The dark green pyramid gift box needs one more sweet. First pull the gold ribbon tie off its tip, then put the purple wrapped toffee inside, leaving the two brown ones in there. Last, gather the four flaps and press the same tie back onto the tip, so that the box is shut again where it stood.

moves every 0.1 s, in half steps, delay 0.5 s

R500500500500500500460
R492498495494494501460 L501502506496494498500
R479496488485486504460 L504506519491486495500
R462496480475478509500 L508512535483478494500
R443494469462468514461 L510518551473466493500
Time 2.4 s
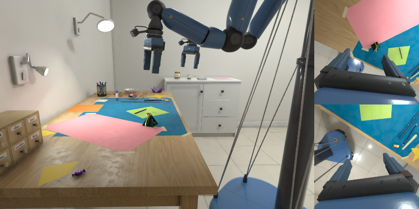C514 R552516566490599501433492574094e633476545 L494514456489599504463492592094e575483456

R430492462453464521500 L509522563464460498500
R426488461449468526500 L508522571457458505500
R432486464453476527500 L508522573454460517500
R443486471461484526500 L508522573454464529500
R458490477471490523500 L506520571460470538500
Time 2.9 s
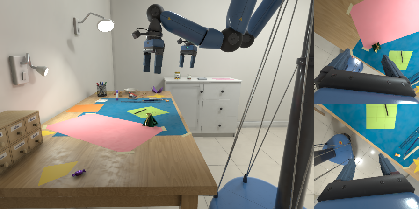C514 R544515561485597480422501562055e627472549 L495517463495599489447506584094e574482459

R472492485482496516500 L507516567465478544500
R485494490491500509500 L504512557473486543500
L501512546480492538500
L498508534487496529500
L500504522494498519500
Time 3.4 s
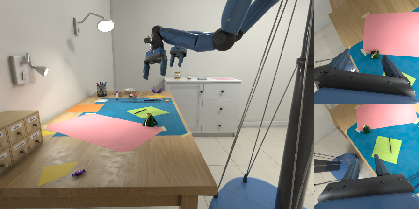C514 R526512553473576440410502543045e616463557 L497524483487584447418521553094e572481472

L501502512499500512500
hold
L500500500500500500500
hold
hold
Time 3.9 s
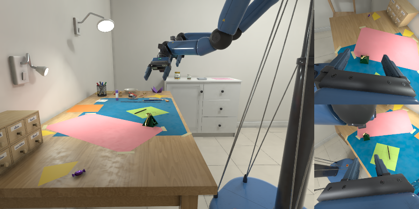C514 R524511551470572437410500543045e615462557 L498526495468565431410502544094e573479479

R500504500 L500502500
R500512500e500510500 L500510500e500512498
R500520500e500524500 L500522500e500526498
R500532500e500536500 L502532500e502536498
R500540500e500540500 L500540500e500540500
R500548500e500540500 L500550500e500540500
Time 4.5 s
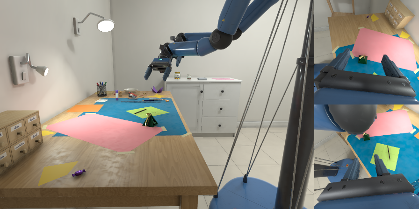C514 R524512551470572438410500543045e615462557 L497526496466564431410500544094e573479480

R500550500e498538502 L500550500e500540500
R500544500e500540500 L500544500e500540500
R500540500e500542500 L500540500e500540500
R502540500e500542500 L500538498e500542498
R500540500e500540500 L502538498e500542498
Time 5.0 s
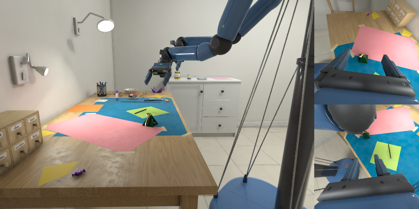C514 R524520551470572438410500543045e615471557 L497535496466564431410500544094e573488480

R500540500e500540500 L502540500e500540500
R500538498e500540500 L500538500e500540500
R500538498e500540500 L500538500e500540500
R500538500e500540500 L500540500e500540500
R500538500e500540500 L500540500e500540500
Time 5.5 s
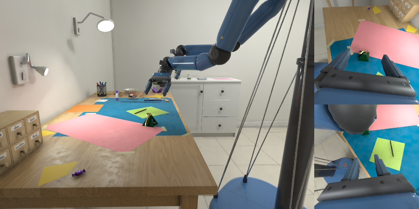C514 R524533552470572437410500543045e615483557 L497548495466564431410500544094e573500480

R500538500e500540500 L500538500e500540500
R502540500e500540500 L500538500e500540500
R502538500e500540500 L500538500e500540500
R500538500e500540500 L500538500e500540500
R500538500e500540500 L500538500e500540500
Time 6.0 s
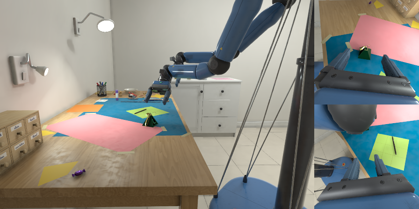C514 R524544551470572438410500543045e615494557 L497559496466564431410500544094e573511480

R500534500e500540500 L502534500e502540498
R500526500e502540500 L502526500e502540498
R500516500e500528500 L500516500e502528498
hold
hold
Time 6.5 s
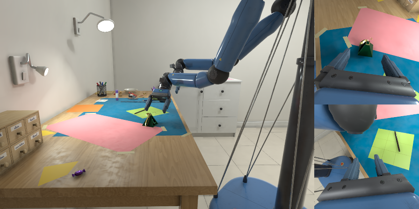C514 R524555551470572438410500543045e615505557 L497570496466564431410500544094e573522480

R502500498
hold
hold
L492500481500500500497
L482498460500498500500
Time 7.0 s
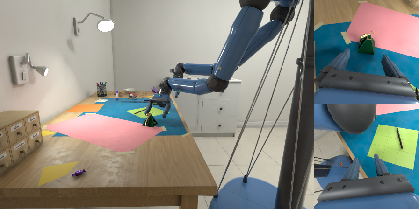C514 R524560552470572438410500543045e615511557 L497575496466564431410500544094e573528480

L479500451
L479502453500498500497
L482504462
L487504472500500500497
L494502485
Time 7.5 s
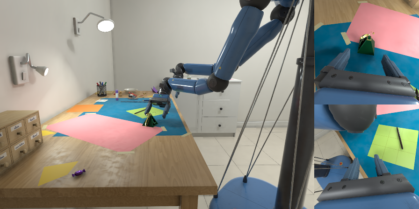C514 R524560551470572437410500543045e615511557 L496575493467564431410500544094e573528478

L498500496500500500497
hold
L502498500500500502497
hold
L500500500500500500497
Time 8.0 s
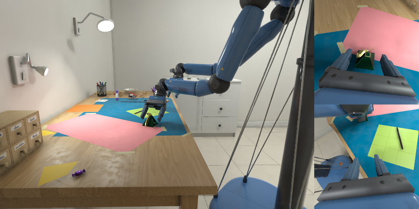C514 R524560551470572438410500543045e615511557 L491576482468565431409500542085e573529474

hold
L500500500500500500497
hold
L500500500500500500497
hold
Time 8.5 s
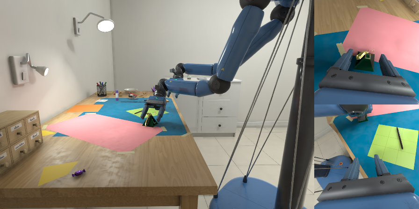C514 R524560551470572438410500543045e615511557 L491576482467564431409499542076e573529474

L500500500500500500497
hold
L502498500500500500497
hold
L500500500500500500497
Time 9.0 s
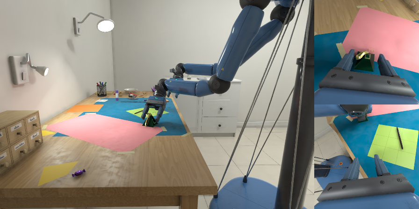C514 R524560551470572438410500543045e615511557 L491576482467564431409500542070e573529474

hold
L500500498500500500497
hold
L500500500500500500497
hold
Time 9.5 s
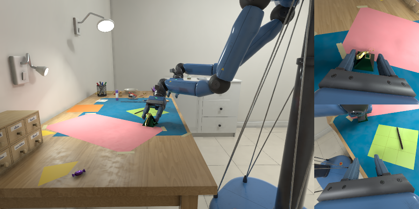C514 R524560551470572438410500543045e615511557 L491576482467564431409500542061e573529474

L500498500500500500497
hold
L502500500500500500497
hold
L500500500500500500497
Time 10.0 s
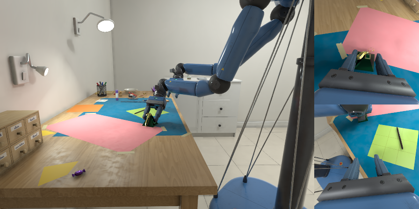C514 R524560551470572438410500543045e615511557 L491576482467564431409500542055e573529474

hold
L500498500500500500497
hold
L500500500500500500497
hold
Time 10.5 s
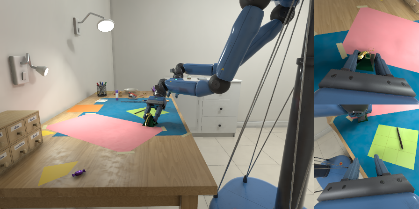C514 R524560551470572438410500543045e615511557 L491576482467564431409500542049e573529474

L500500500500500500497
hold
hold
L500478500
L502456502500502500500
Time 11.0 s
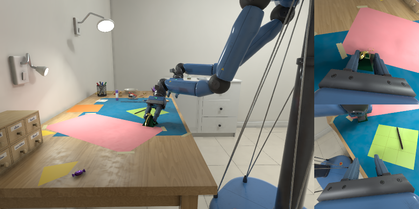C514 R524560551470572438410500543045e615511557 L491576482467564431409500542041e573529474

L515442512500512500500
L533438526500522500500
L555458544500538500500
L570484558500550500500
L572498558500552500500
L564508554498546500500
L544530537498530500500
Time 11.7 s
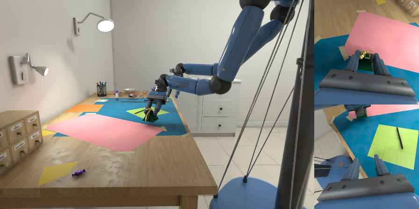C514 R524561551470572438410500543045e615511557 L493566485463565433412500548041e578531472

L524550521500518500500
L509554509
L504546502
L502530502
L502518500500500500534
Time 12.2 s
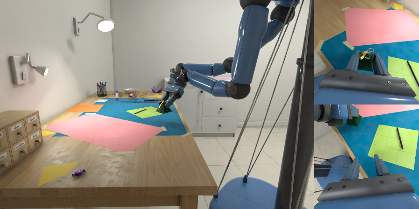C514 R525560551470572438410500543045e615511557 L511563499439564454440500580041e593534460

L500508500
hold
hold
hold
hold
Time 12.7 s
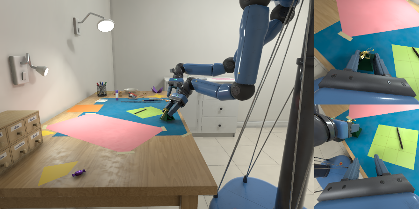C514 R524560551470572438410500543045e615511557 L513575501437564457444500583041e594534459

hold
hold
hold
hold
L504498500
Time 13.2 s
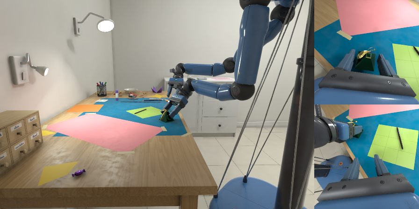C514 R524560551470572438410500543045e615511557 L513576501436564457444500583075e594534459

L517490510
L532480522500500500519
L549470532500502504500
L557462531499508510500
L545462509497524526500
R500498496 L528464485493542542500
R497496475 L519468472491554547500
R492494449 L515470470491558545500
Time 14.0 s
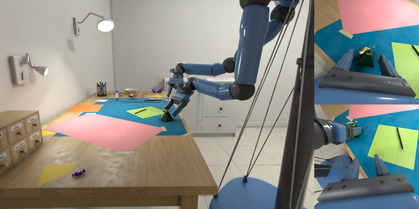C514 R524560551470572438410500543045e615511557 L518573504436564457444500583075e595534459

R485490418 L513474473490562539500
R480486391 L508482479486562533500
R480484377500498500500 L495512487490544521500
R480484377 L482540496493524511500
R482486395 L479542504496512504500
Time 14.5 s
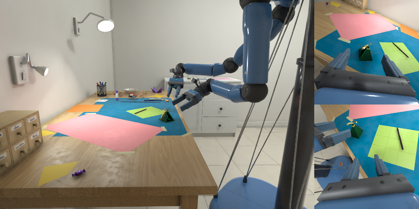C514 R524560548470572437410500543045e616512555 L528563503409537482477492597094e602531433

R485488418 L483530504
R489490440498500502500 L492514503
R494494461 L498504500
R498498482
hold
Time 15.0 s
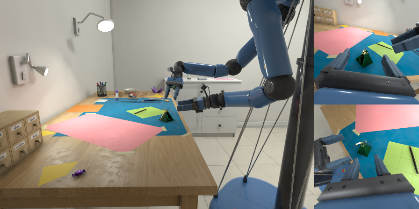C514 R519557520471573438409500542045e615514543 L527564499403517517518500598094e609525419

hold
hold
L500500500
hold
hold
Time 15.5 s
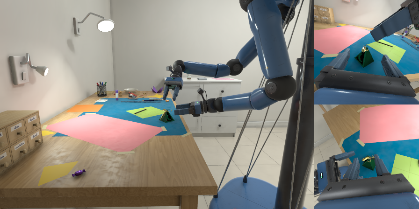C514 R516555505470572437409500542045e614514537 L525568500403517519519500598094e611526422

L486508502
L471518507502502500500
R500498500 L461522510
L457522509500502500500
L459516507
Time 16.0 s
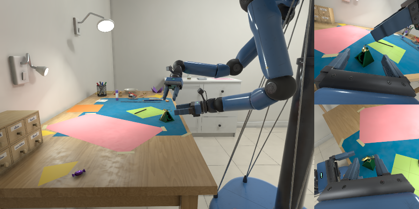C514 R516555505470572437409500542045e614513537 L525568500403517519519500598094e611526422

L463510506498502500497
L471506507
L479502504500500500500
L488500503
hold
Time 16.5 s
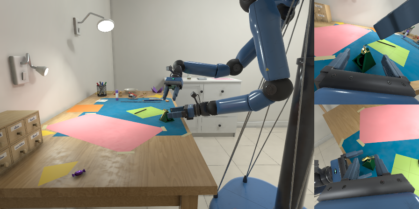C514 R516555505470572437409500542045e614514537 L515574502404517521521500598094e614529432

L500500500500500500497
hold
L502498500500500500497
hold
L500500500500500500497
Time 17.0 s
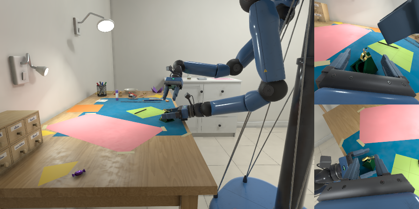C514 R516555505470572437409500542045e614513537 L509575503404517521521500598091e613530436

hold
L500500500500500500497
hold
L500498500500500500497
hold
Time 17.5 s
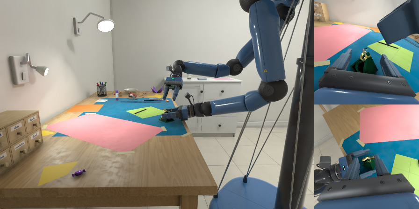C514 R516555505470572437409500542045e614513537 L510575503404517521521500598082e613530436

L500500500500500500497
hold
L500500500500500500497
hold
L500498500500500500497
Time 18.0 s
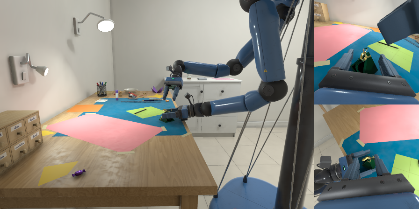C514 R516555505470572437409500542045e614513537 L510575503404517521521500598076e613530436

hold
L502500498500500500497
hold
L500500500500500500497
hold
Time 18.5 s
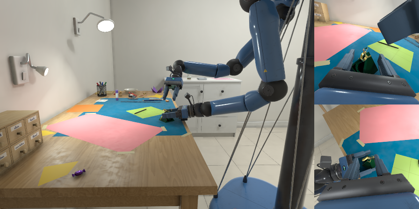C514 R516555505470572437409500542045e614513537 L509575503404517521521500598067e613530436

L500498500500500500497
hold
hold
L500500500
hold
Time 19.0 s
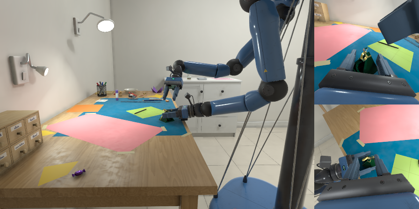C514 R516555505470572437409500542045e614513537 L510575503404517521521500598061e613530436

hold
R493512489500500500469 L500500500500500500497
R486524478500502500500
R483528474
R483530476
R488526483500502500500
R495524489
R496520496
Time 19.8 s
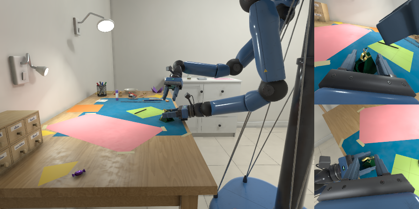C514 R516556504470572437409500542045e613513537 L510575503404517521521500598058e613530436

R498518498
R500518498
R500516498
R500510500
hold
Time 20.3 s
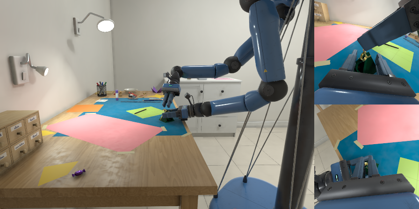C514 R512564498470572437410500543014e608509535 L510575503404517521521500598055e613530436

hold
hold
R500498500500500500497
hold
hold
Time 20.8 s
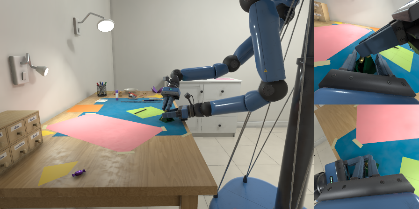C514 R512568498470572437410500543014e608508534 L510575503404517521521500598055e613530436

R500500500
R500500500500500500497
hold
R500500500500500500497
hold
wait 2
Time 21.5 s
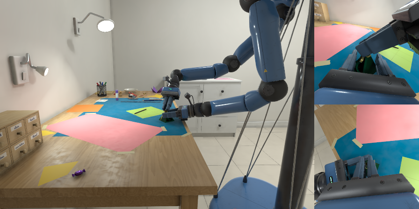C514 R512568498470572437410500543011e608508534 L510575503404517521521500598055e613530436

hold
hold
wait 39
R500492500
R500482500
R500470500
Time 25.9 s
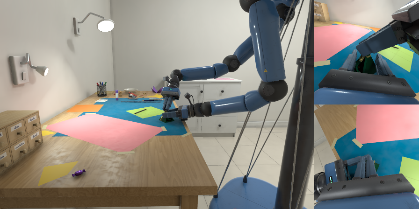C514 R512568498470572437410500543007e607508534 L510575503404517521521500598055e613530436

R502460500 L500500500500500500530
R502436504
R500418516
R506434557
R511462598 L504496500
R513482618 L516482498
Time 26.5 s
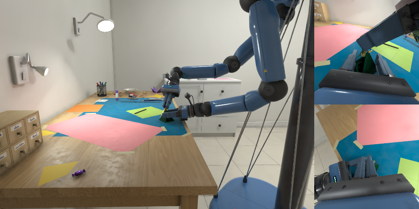C514 R512562498470572437410500543007e609510534 L510575503404517521521500598055e613530436

R511494618 L531466495502500502500
R511498602 L547450489
R509496580 L552438482500496500500
R504496555 L520438468499480494500
R502500534 L477444451499460488500
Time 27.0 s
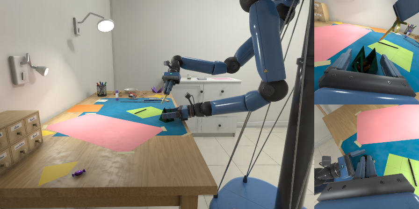C514 R514547517469572437410500544007e611511543 L511573503404517521521500598085e614529435

R500500516 L436458439500446480500
R499500506 L407468431501442470500
R500500502 L397476428504448466500
L400482426506456464497
L407488417508468469496
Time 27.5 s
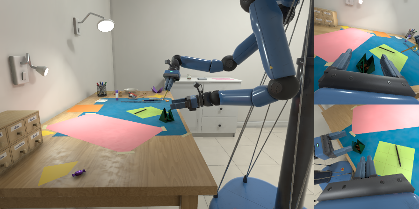C514 R516547537470572437410500543007e610508552 L517558495402521506506499600085e615527426

L416494408507478475500
L429504393506482483497
L441510383503486488500
L447516377501488492497
L450522376500488496500
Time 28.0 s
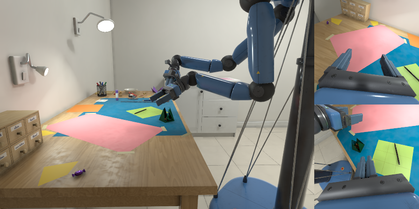C514 R516547538470572437410500543007e610508552 L491552476420550468463501593081e605533451

L450526376500488496497
L450528376500486496500
L450526376500486498497
R500500500 L450526376502486498500
L450526374502486498497
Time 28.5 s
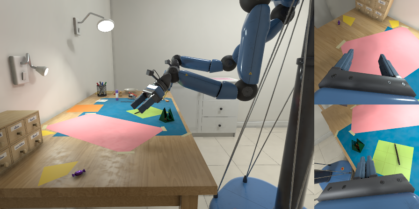C514 R516547538470572437410500543007e610508552 L475556444431560460452503588075e594534457

L452524376502486500500
L453524380502484500497
L456524386502484500500
L463518401502486500497
L471514420502488502500
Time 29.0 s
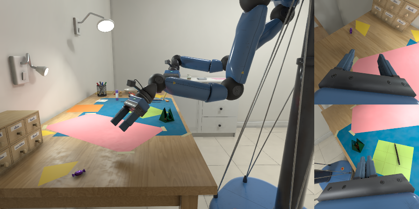C514 R516547538470572437410500543007e610508552 L461563411438563454442502582066e576532453

L480510441502492502497
L488506462500496500500
L494502481500498500497
hold
L500498498500498500497
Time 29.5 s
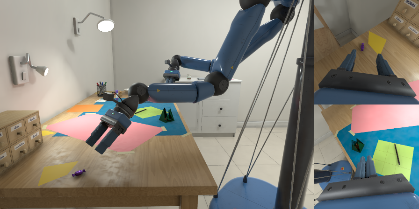C514 R516547538470572437410500543007e610508552 L450569384444564448432500574060e557524442

hold
L500498500500500500497
hold
L502500500500500500497
hold
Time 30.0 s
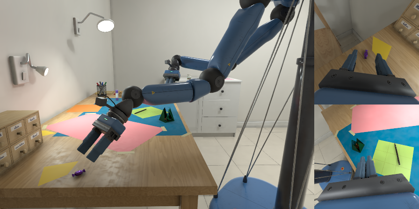C514 R516547538470572437410500543007e610508552 L448570379445565447431500572051e554522439

L500502498500500500497
L491512491
L484522484498498500497
L478530481
L478532483500500500497
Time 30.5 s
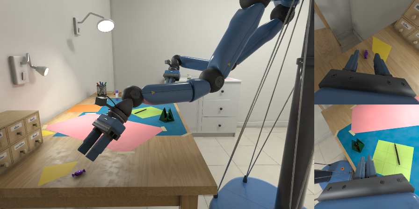C514 R516547538470572437410500543007e610508552 L448570379445565447431500572045e554522439

L485526486
L493518493500500500497
L496514498
L498510498502500500497
L498506498
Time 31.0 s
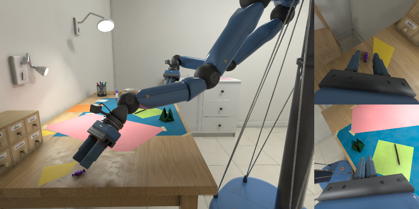C514 R516547538470572437410500543007e610508552 L443577375446564446430500571036e546516436

hold
hold
L502500502500500500497
hold
L500500500500500500497
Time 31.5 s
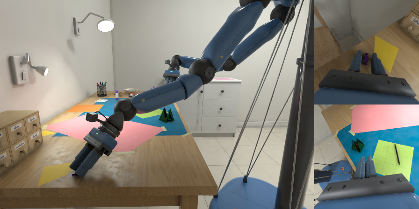C514 R516547538470572437410500543007e610508552 L442581373445565447430500571030e542513434

hold
L500498500500500500497
hold
L500500500500500500497
hold
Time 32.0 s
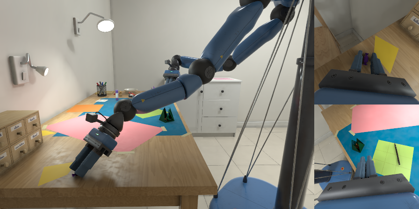C514 R516547538470572437410500543007e610508552 L442581374446565447430500571024e542513434

L502498500500500502497
hold
L500500500500500500497
hold
hold
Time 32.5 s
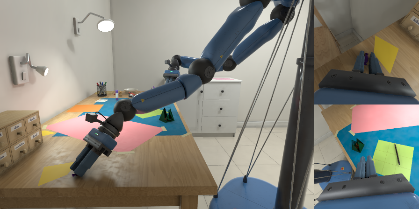C514 R516547538470572437410500543007e610508552 L442581374446565447430500571018e542513434

hold
L506478505498500500500
L513456511
L523444531
L530442552500504498500
L540452577500508498500
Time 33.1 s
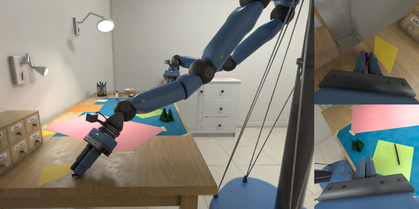C514 R516547538470572437410500543007e610508552 L442581374445564447430499571014e543513434

L545464602500510498500
L550474614500510498500
L551476620500510498500
L551478622500510498500
L551478620500510498500
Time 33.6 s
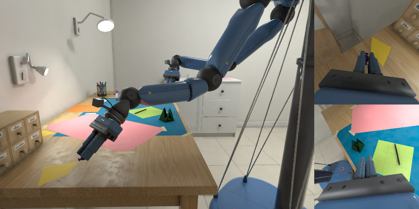C514 R516547538470572437410500543007e610508552 L448568383445565447431500573014e557524443

L549478620500508498500
L549478620500508498500
L546480624502508498500
L544484626504508498500
L548488624504506498500
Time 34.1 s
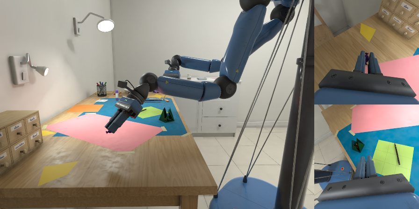C514 R516547538470572437410500543007e610508552 L462561415441566453439501579014e577532454

L557490619504506498500
L565494616504506496500
L576498611505504494500
L585500604
L590506597502502496500
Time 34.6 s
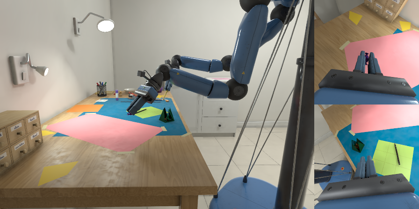C514 R516547538470572437410500543007e610508552 L475555449438567459445501584014e588534458

L586508596503502494500
L580510594
L567510580
L555508567
L539506549
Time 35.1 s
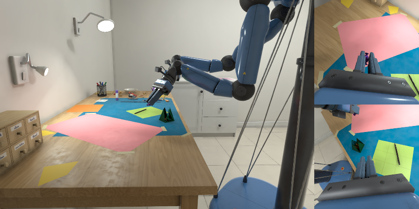C514 R516547538470572437410500543007e610508552 L496554480439570463449500586014e595534457

L523504529
L511502513
hold
hold
hold
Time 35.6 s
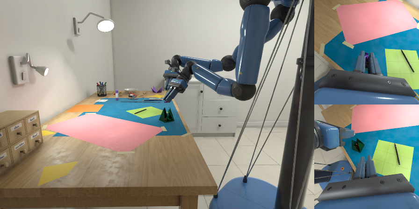C514 R516547538470572437410500543007e610508552 L515556502440572464449500586014e594534459

hold
L483508490
L468516480500498500500
L474526483
L487532492
L496532498
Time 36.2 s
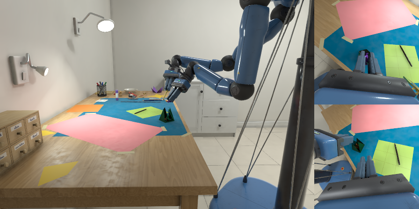C514 R516547538470572437410500543007e610508552 L517556504440572465449500586014e594534460

L500528500
L500526500
L500526500
L502526500
L502522500502500500506
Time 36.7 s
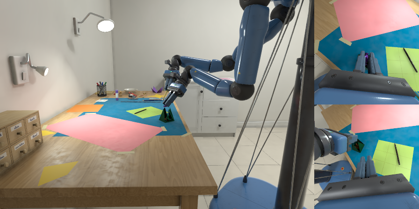C514 R516547538470572437410500543007e610508552 L512564501441572464448500586014e594534459

L500512500
hold
hold
hold
hold
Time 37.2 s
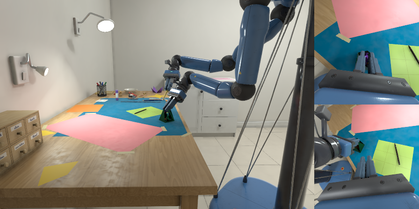C514 R516547538470572437410500543007e610508552 L512571501441572464448500586014e595534458

L500496500
L500476498
L504452498498502502540
L518442498497510510540
L534446498496520522540
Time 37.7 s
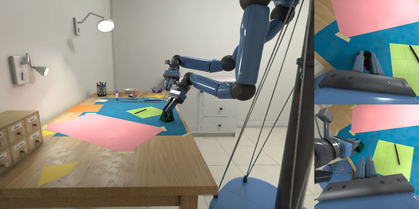C514 R516547538470572437410500543007e610508552 L512571501441572464448500586020e595534458

L549466495492536537540
L555488494490548551540
L541510495493550560540
L519528496495550560540
L504540498493550545526
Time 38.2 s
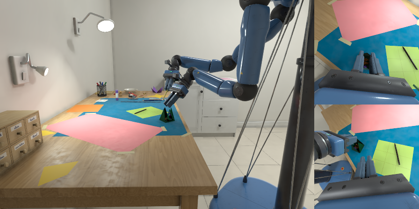C514 R516547538470572437410500543007e610508552 L516560501432566468455497589024e598534453

L500542500489548527500
L500534500490538513500
L502524498493524505500
L502512498496512502500
hold
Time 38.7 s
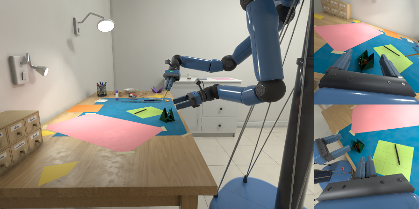C514 R516547538470572437410500543007e610508552 L524563500403522504503494600093e607528425

hold
hold
hold
L502498500
hold
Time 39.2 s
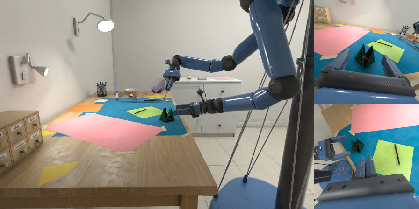C514 R516547538470572437410500543007e610508552 L524569500404517523524500597093e614525422

L500500500
L496502500
L487508505
L477516507500502500500
L467522510
L460524512500502500500
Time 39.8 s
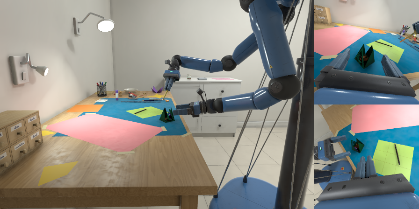C514 R516547538470572437410500543007e610508552 L524568500404517523523500597093e614525422

L460518512
L465510510500502498497
L473504507500500498496
L481502504500500500500
L490500503
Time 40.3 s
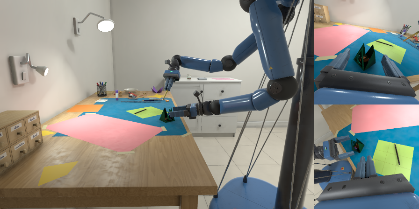C514 R516547538470572437410500543007e610508552 L518572502404517524524500597093e616528430

L496498500500500500497
hold
L502500500500500500497
hold
L500500500500500500497
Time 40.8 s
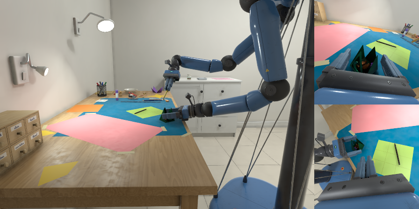C514 R516547538470572437410500543007e610508552 L510575504405517525525500597089e615530436

hold
L500498500500500500497
hold
L502500498500500500497
hold
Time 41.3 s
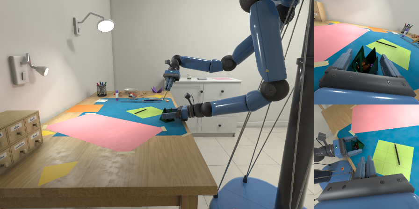C514 R516547538470572437410500543007e610508552 L510575504405517525525500597080e615530436

L500500500500500500497
hold
L500498500500500500497
hold
L500500500500500500497
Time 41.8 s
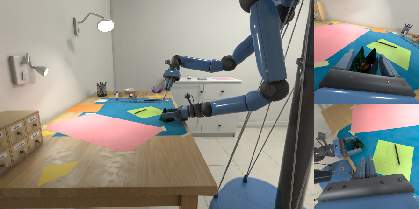C514 R516547538470572437410500543007e610508552 L510575504405517525525500597074e615530436

hold
L500500500500500500497
hold
L500500500500500500497
hold
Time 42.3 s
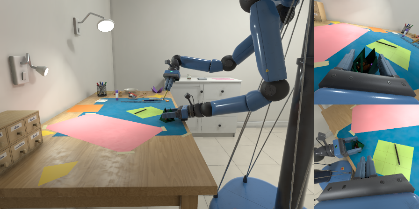C514 R516547538470572437410500543007e610508552 L510575504405517525525500597068e615530436

L500498500500500500497
hold
L500500500500500500497
hold
hold
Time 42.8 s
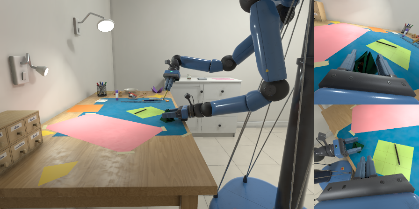C514 R516547538470572437410500543007e610508552 L510575504405517525525500597059e615530436

R498500480
R497502457
R495504433500502500500
R494506413500504500500
R493506403500506500500
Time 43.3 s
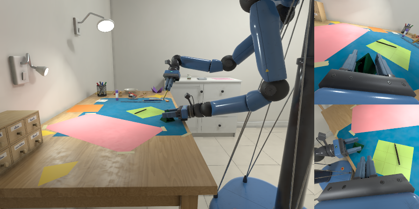C514 R516547538470572437410500543007e610508552 L510575504405517525525500597054e615530436

R493506403500506500500
R494508407500504500500
R495510417
R497524441498502500500
R498540466
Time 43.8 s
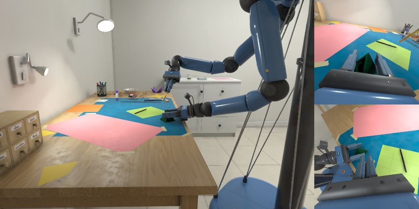C514 R514548521468572438411500545007e612511543 L510575504405517525525500597054e615530436

R500548486
R500548496
R500542502
R500530502
R500514502
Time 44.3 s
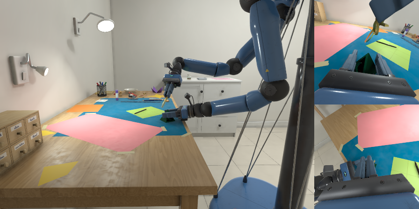C514 R513553500467572439412500548007e612513534 L510575504405517525525499597054e615530436

hold
hold
hold
hold
R498500498
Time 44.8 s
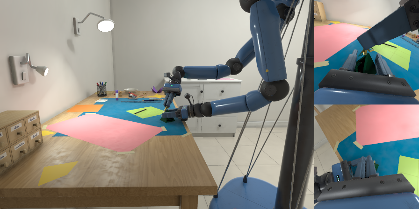C514 R513564499467571438412501548007e612512534 L510575504405517525525500597054e615530436

R498502496500498500500
R498506498
R500510500
R500512500
R500512500
R500508500
R502506500
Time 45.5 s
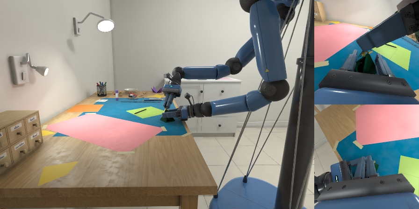C514 R513564498467572438412500547007e611511534 L510575504405517525525500597054e615530436

R500506500
R500506500 L502500500500500500531
R500504500
R500506500 L500500500
hold
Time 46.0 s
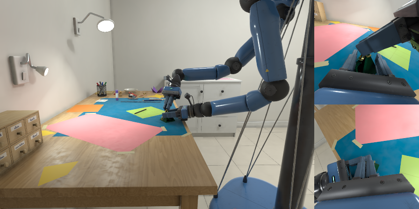C514 R513567498467571438412500547007e611511534 L510575504405517525525500597054e615530436

L502498498
L519496496
L537492492
L550490487
R502502500 L554488484
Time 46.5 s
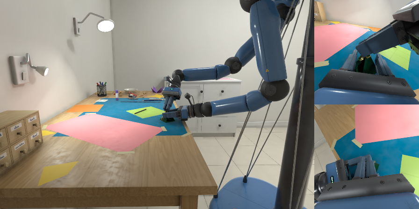C514 R513568498467571438412500547007e610511534 L510575504405517525525500597068e615530436

R502500500 L544490487
L529494493
R500500500 L514496498
hold
hold
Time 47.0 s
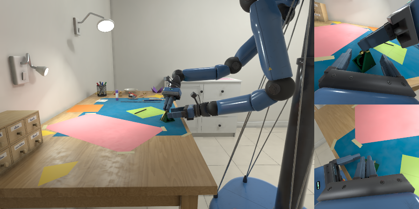C514 R512568498467571438412500547007e610511534 L519573501405517525525500597085e616528429

hold
R500500500502500500508
hold
hold
hold
hold
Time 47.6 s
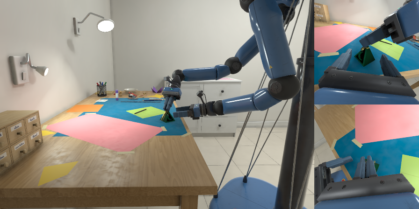C514 R513568498467571438412500547007e610511534 L525572500405517525525500597085e614525422

hold
hold
hold
R500496500
R500488500
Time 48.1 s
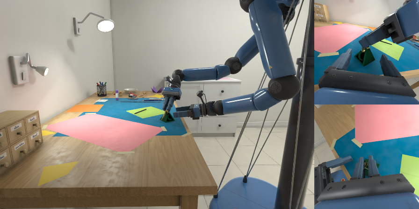C514 R513568498467572439412500547015e611511534 L524572500405517525525500597085e614525422

R500480500
R500470500
R504464517500496500540 L500498502502494500509
R509460547502490500540 L501494506506482501500
R513464582504484498540 L501490512510468497500
R520476613506478497540 L504488519515454490500
R522486627502474496540 L508488521516446482500
R522488627498472498537 L511490523513444471500
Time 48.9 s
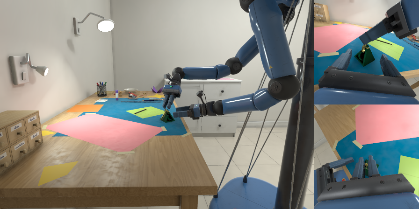C514 R513563499467572439412500547015e611512535 L524572500405517524525499597085e613526423

R522486613498474500500 L515492528511448459500
R520488595496480502500 L519492530506456448500
R514492570496486502500 L513494524504466450500
R507494545498490502500 L500500514501478458500
R504496523 L490506503499488470500
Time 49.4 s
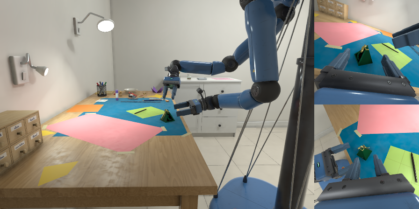C514 R517556526480574436404500529055e606505549 L526569504404526489486487598094e600532438

R501498508500498500500 L485510494
L487508490500498498500
hold
L498500500
hold
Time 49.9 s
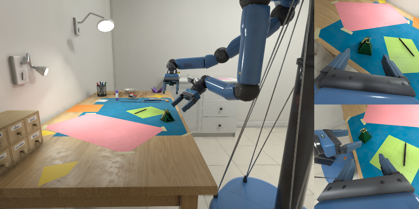C514 R521553546489572431401499515070e601495560 L529568510429560463452497588094e596534456

hold
hold
L489508493500502500497
L475516485
L468520478500502500500
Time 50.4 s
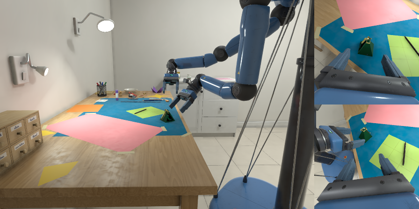C514 R521553547490572431401499514070e600494560 L526570509434564462450500587094e595534458

L464522478
L464518480500502500497
L468510482
L476506485500500500497
L483502488
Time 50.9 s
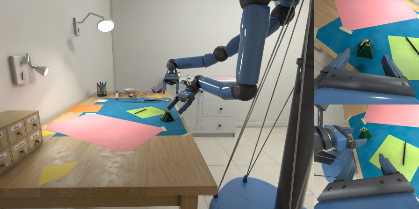C514 R521553547490572431401499514070e600494560 L521573506433564462451500587091e596534457

L491500495500500502497
hold
L500498500502500500497
hold
L500500500500500500497
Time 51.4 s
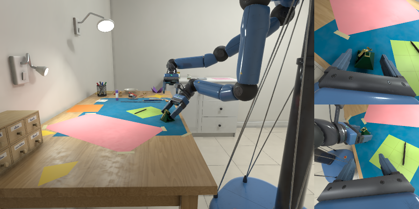C514 R521553547490572431401499514070e600494560 L513576502433565463452500588085e596534457

L500500500
L500498500500500500497
hold
L500500500500500500497
hold
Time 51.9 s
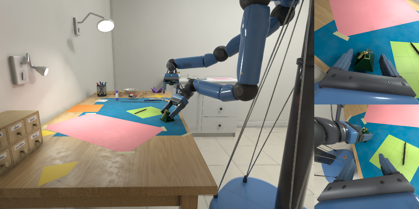C514 R521553547490572431401499514070e600494560 L513576501433564463452500587076e596534456

L500500500500500500497
hold
L502498500500500500497
hold
L500500500500500500497
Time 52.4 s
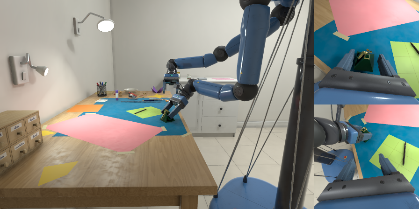C514 R521553547490572431401499514070e600494560 L513576501433564463452500588070e596534456

hold
L500500500500500500497
hold
L500498498500500500497
hold
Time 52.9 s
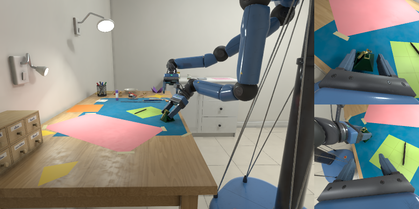C514 R521553547490572431401499514070e600494560 L513576501433564463452500588061e596534456

L500500500500500500497
hold
L500500500500500500497
hold
L502498500500500500497
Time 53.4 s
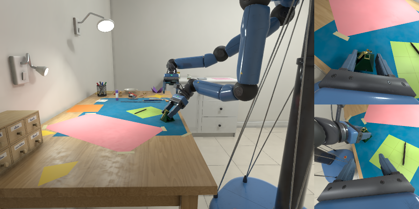C514 R521553547490572431401499514070e600494560 L513576501433564463452500588055e596534456

hold
L500500500500500500497
hold
L500500500500500500497
hold
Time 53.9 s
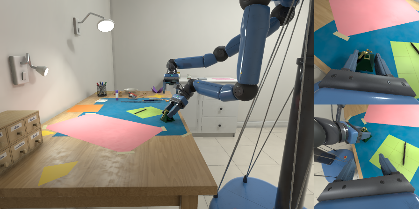C514 R521553547490572431401499514070e600494560 L513576501433565463452500588046e596534456

L500500500500500500497
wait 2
L500482500
L498462498
L489446491500492500500
L478438481500482500500
L462454466500468500500
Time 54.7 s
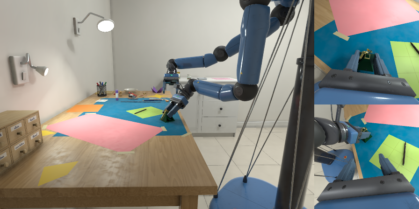C514 R521553547490572431401499514070e600494560 L513576501433564463452500588042e596534456

L447478452500456500500
L442494447500450500500
R500500500 L442500447500450500500
L447506454498454500500
L456516463498462502500
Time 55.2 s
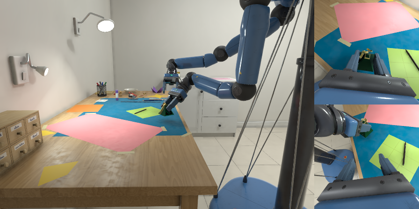C514 R521553547490572431401499514070e600494560 L509564498437565457443500582042e592534461

L474534477500478502500
L491546491500490500500
L498544498
L500536500
L502524500
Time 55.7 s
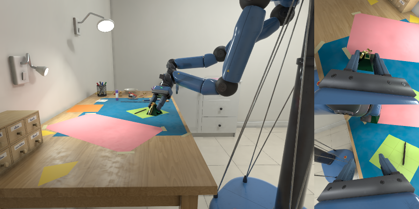C514 R521553547490572431401499514070e601494560 L494564485463565433413500549042e575530473

L502514500502500500533
L500508500
L500502500
hold
hold
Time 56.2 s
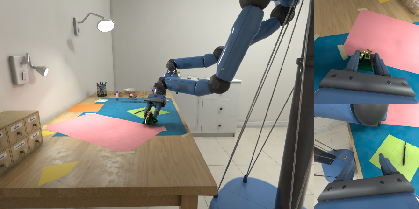C514 R521553547490572431401499514070e601494560 L491574482468564430409500542042e573529474

hold
hold
hold
hold
hold
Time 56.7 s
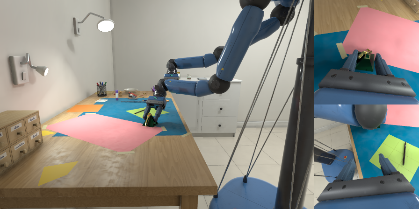C514 R521553547490572431401499514070e601494560 L491576482468565431409500542066e573529474

L502498502
L510488517
L518478538
L524466555
L529458564
L528448557
L523444545498500500500
L515454532
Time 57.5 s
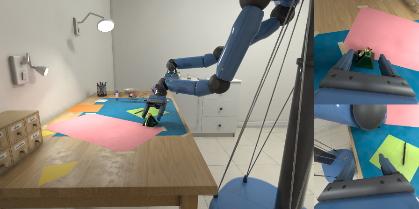C514 R521553547490572431401499514070e601494560 L493574487468565431409500542075e573529476

L508468519500500500500
L503484506
hold
hold
L500500500
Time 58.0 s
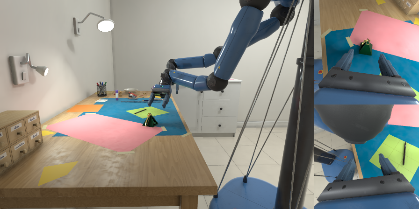C514 R521553547490572431401499514070e601494560 L500560501467564430409500543075e573527482

hold
hold
hold
hold
hold
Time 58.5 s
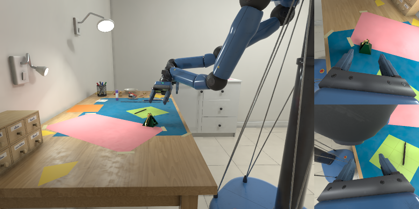C514 R521553547490572431401499514070e601494560 L500558502467564431409500542075e573527483

hold
hold
hold
hold
hold
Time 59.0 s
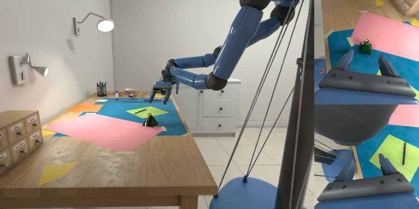C514 R521553547490572431401499514070e601494560 L500558502467564431409500542075e573527483

done
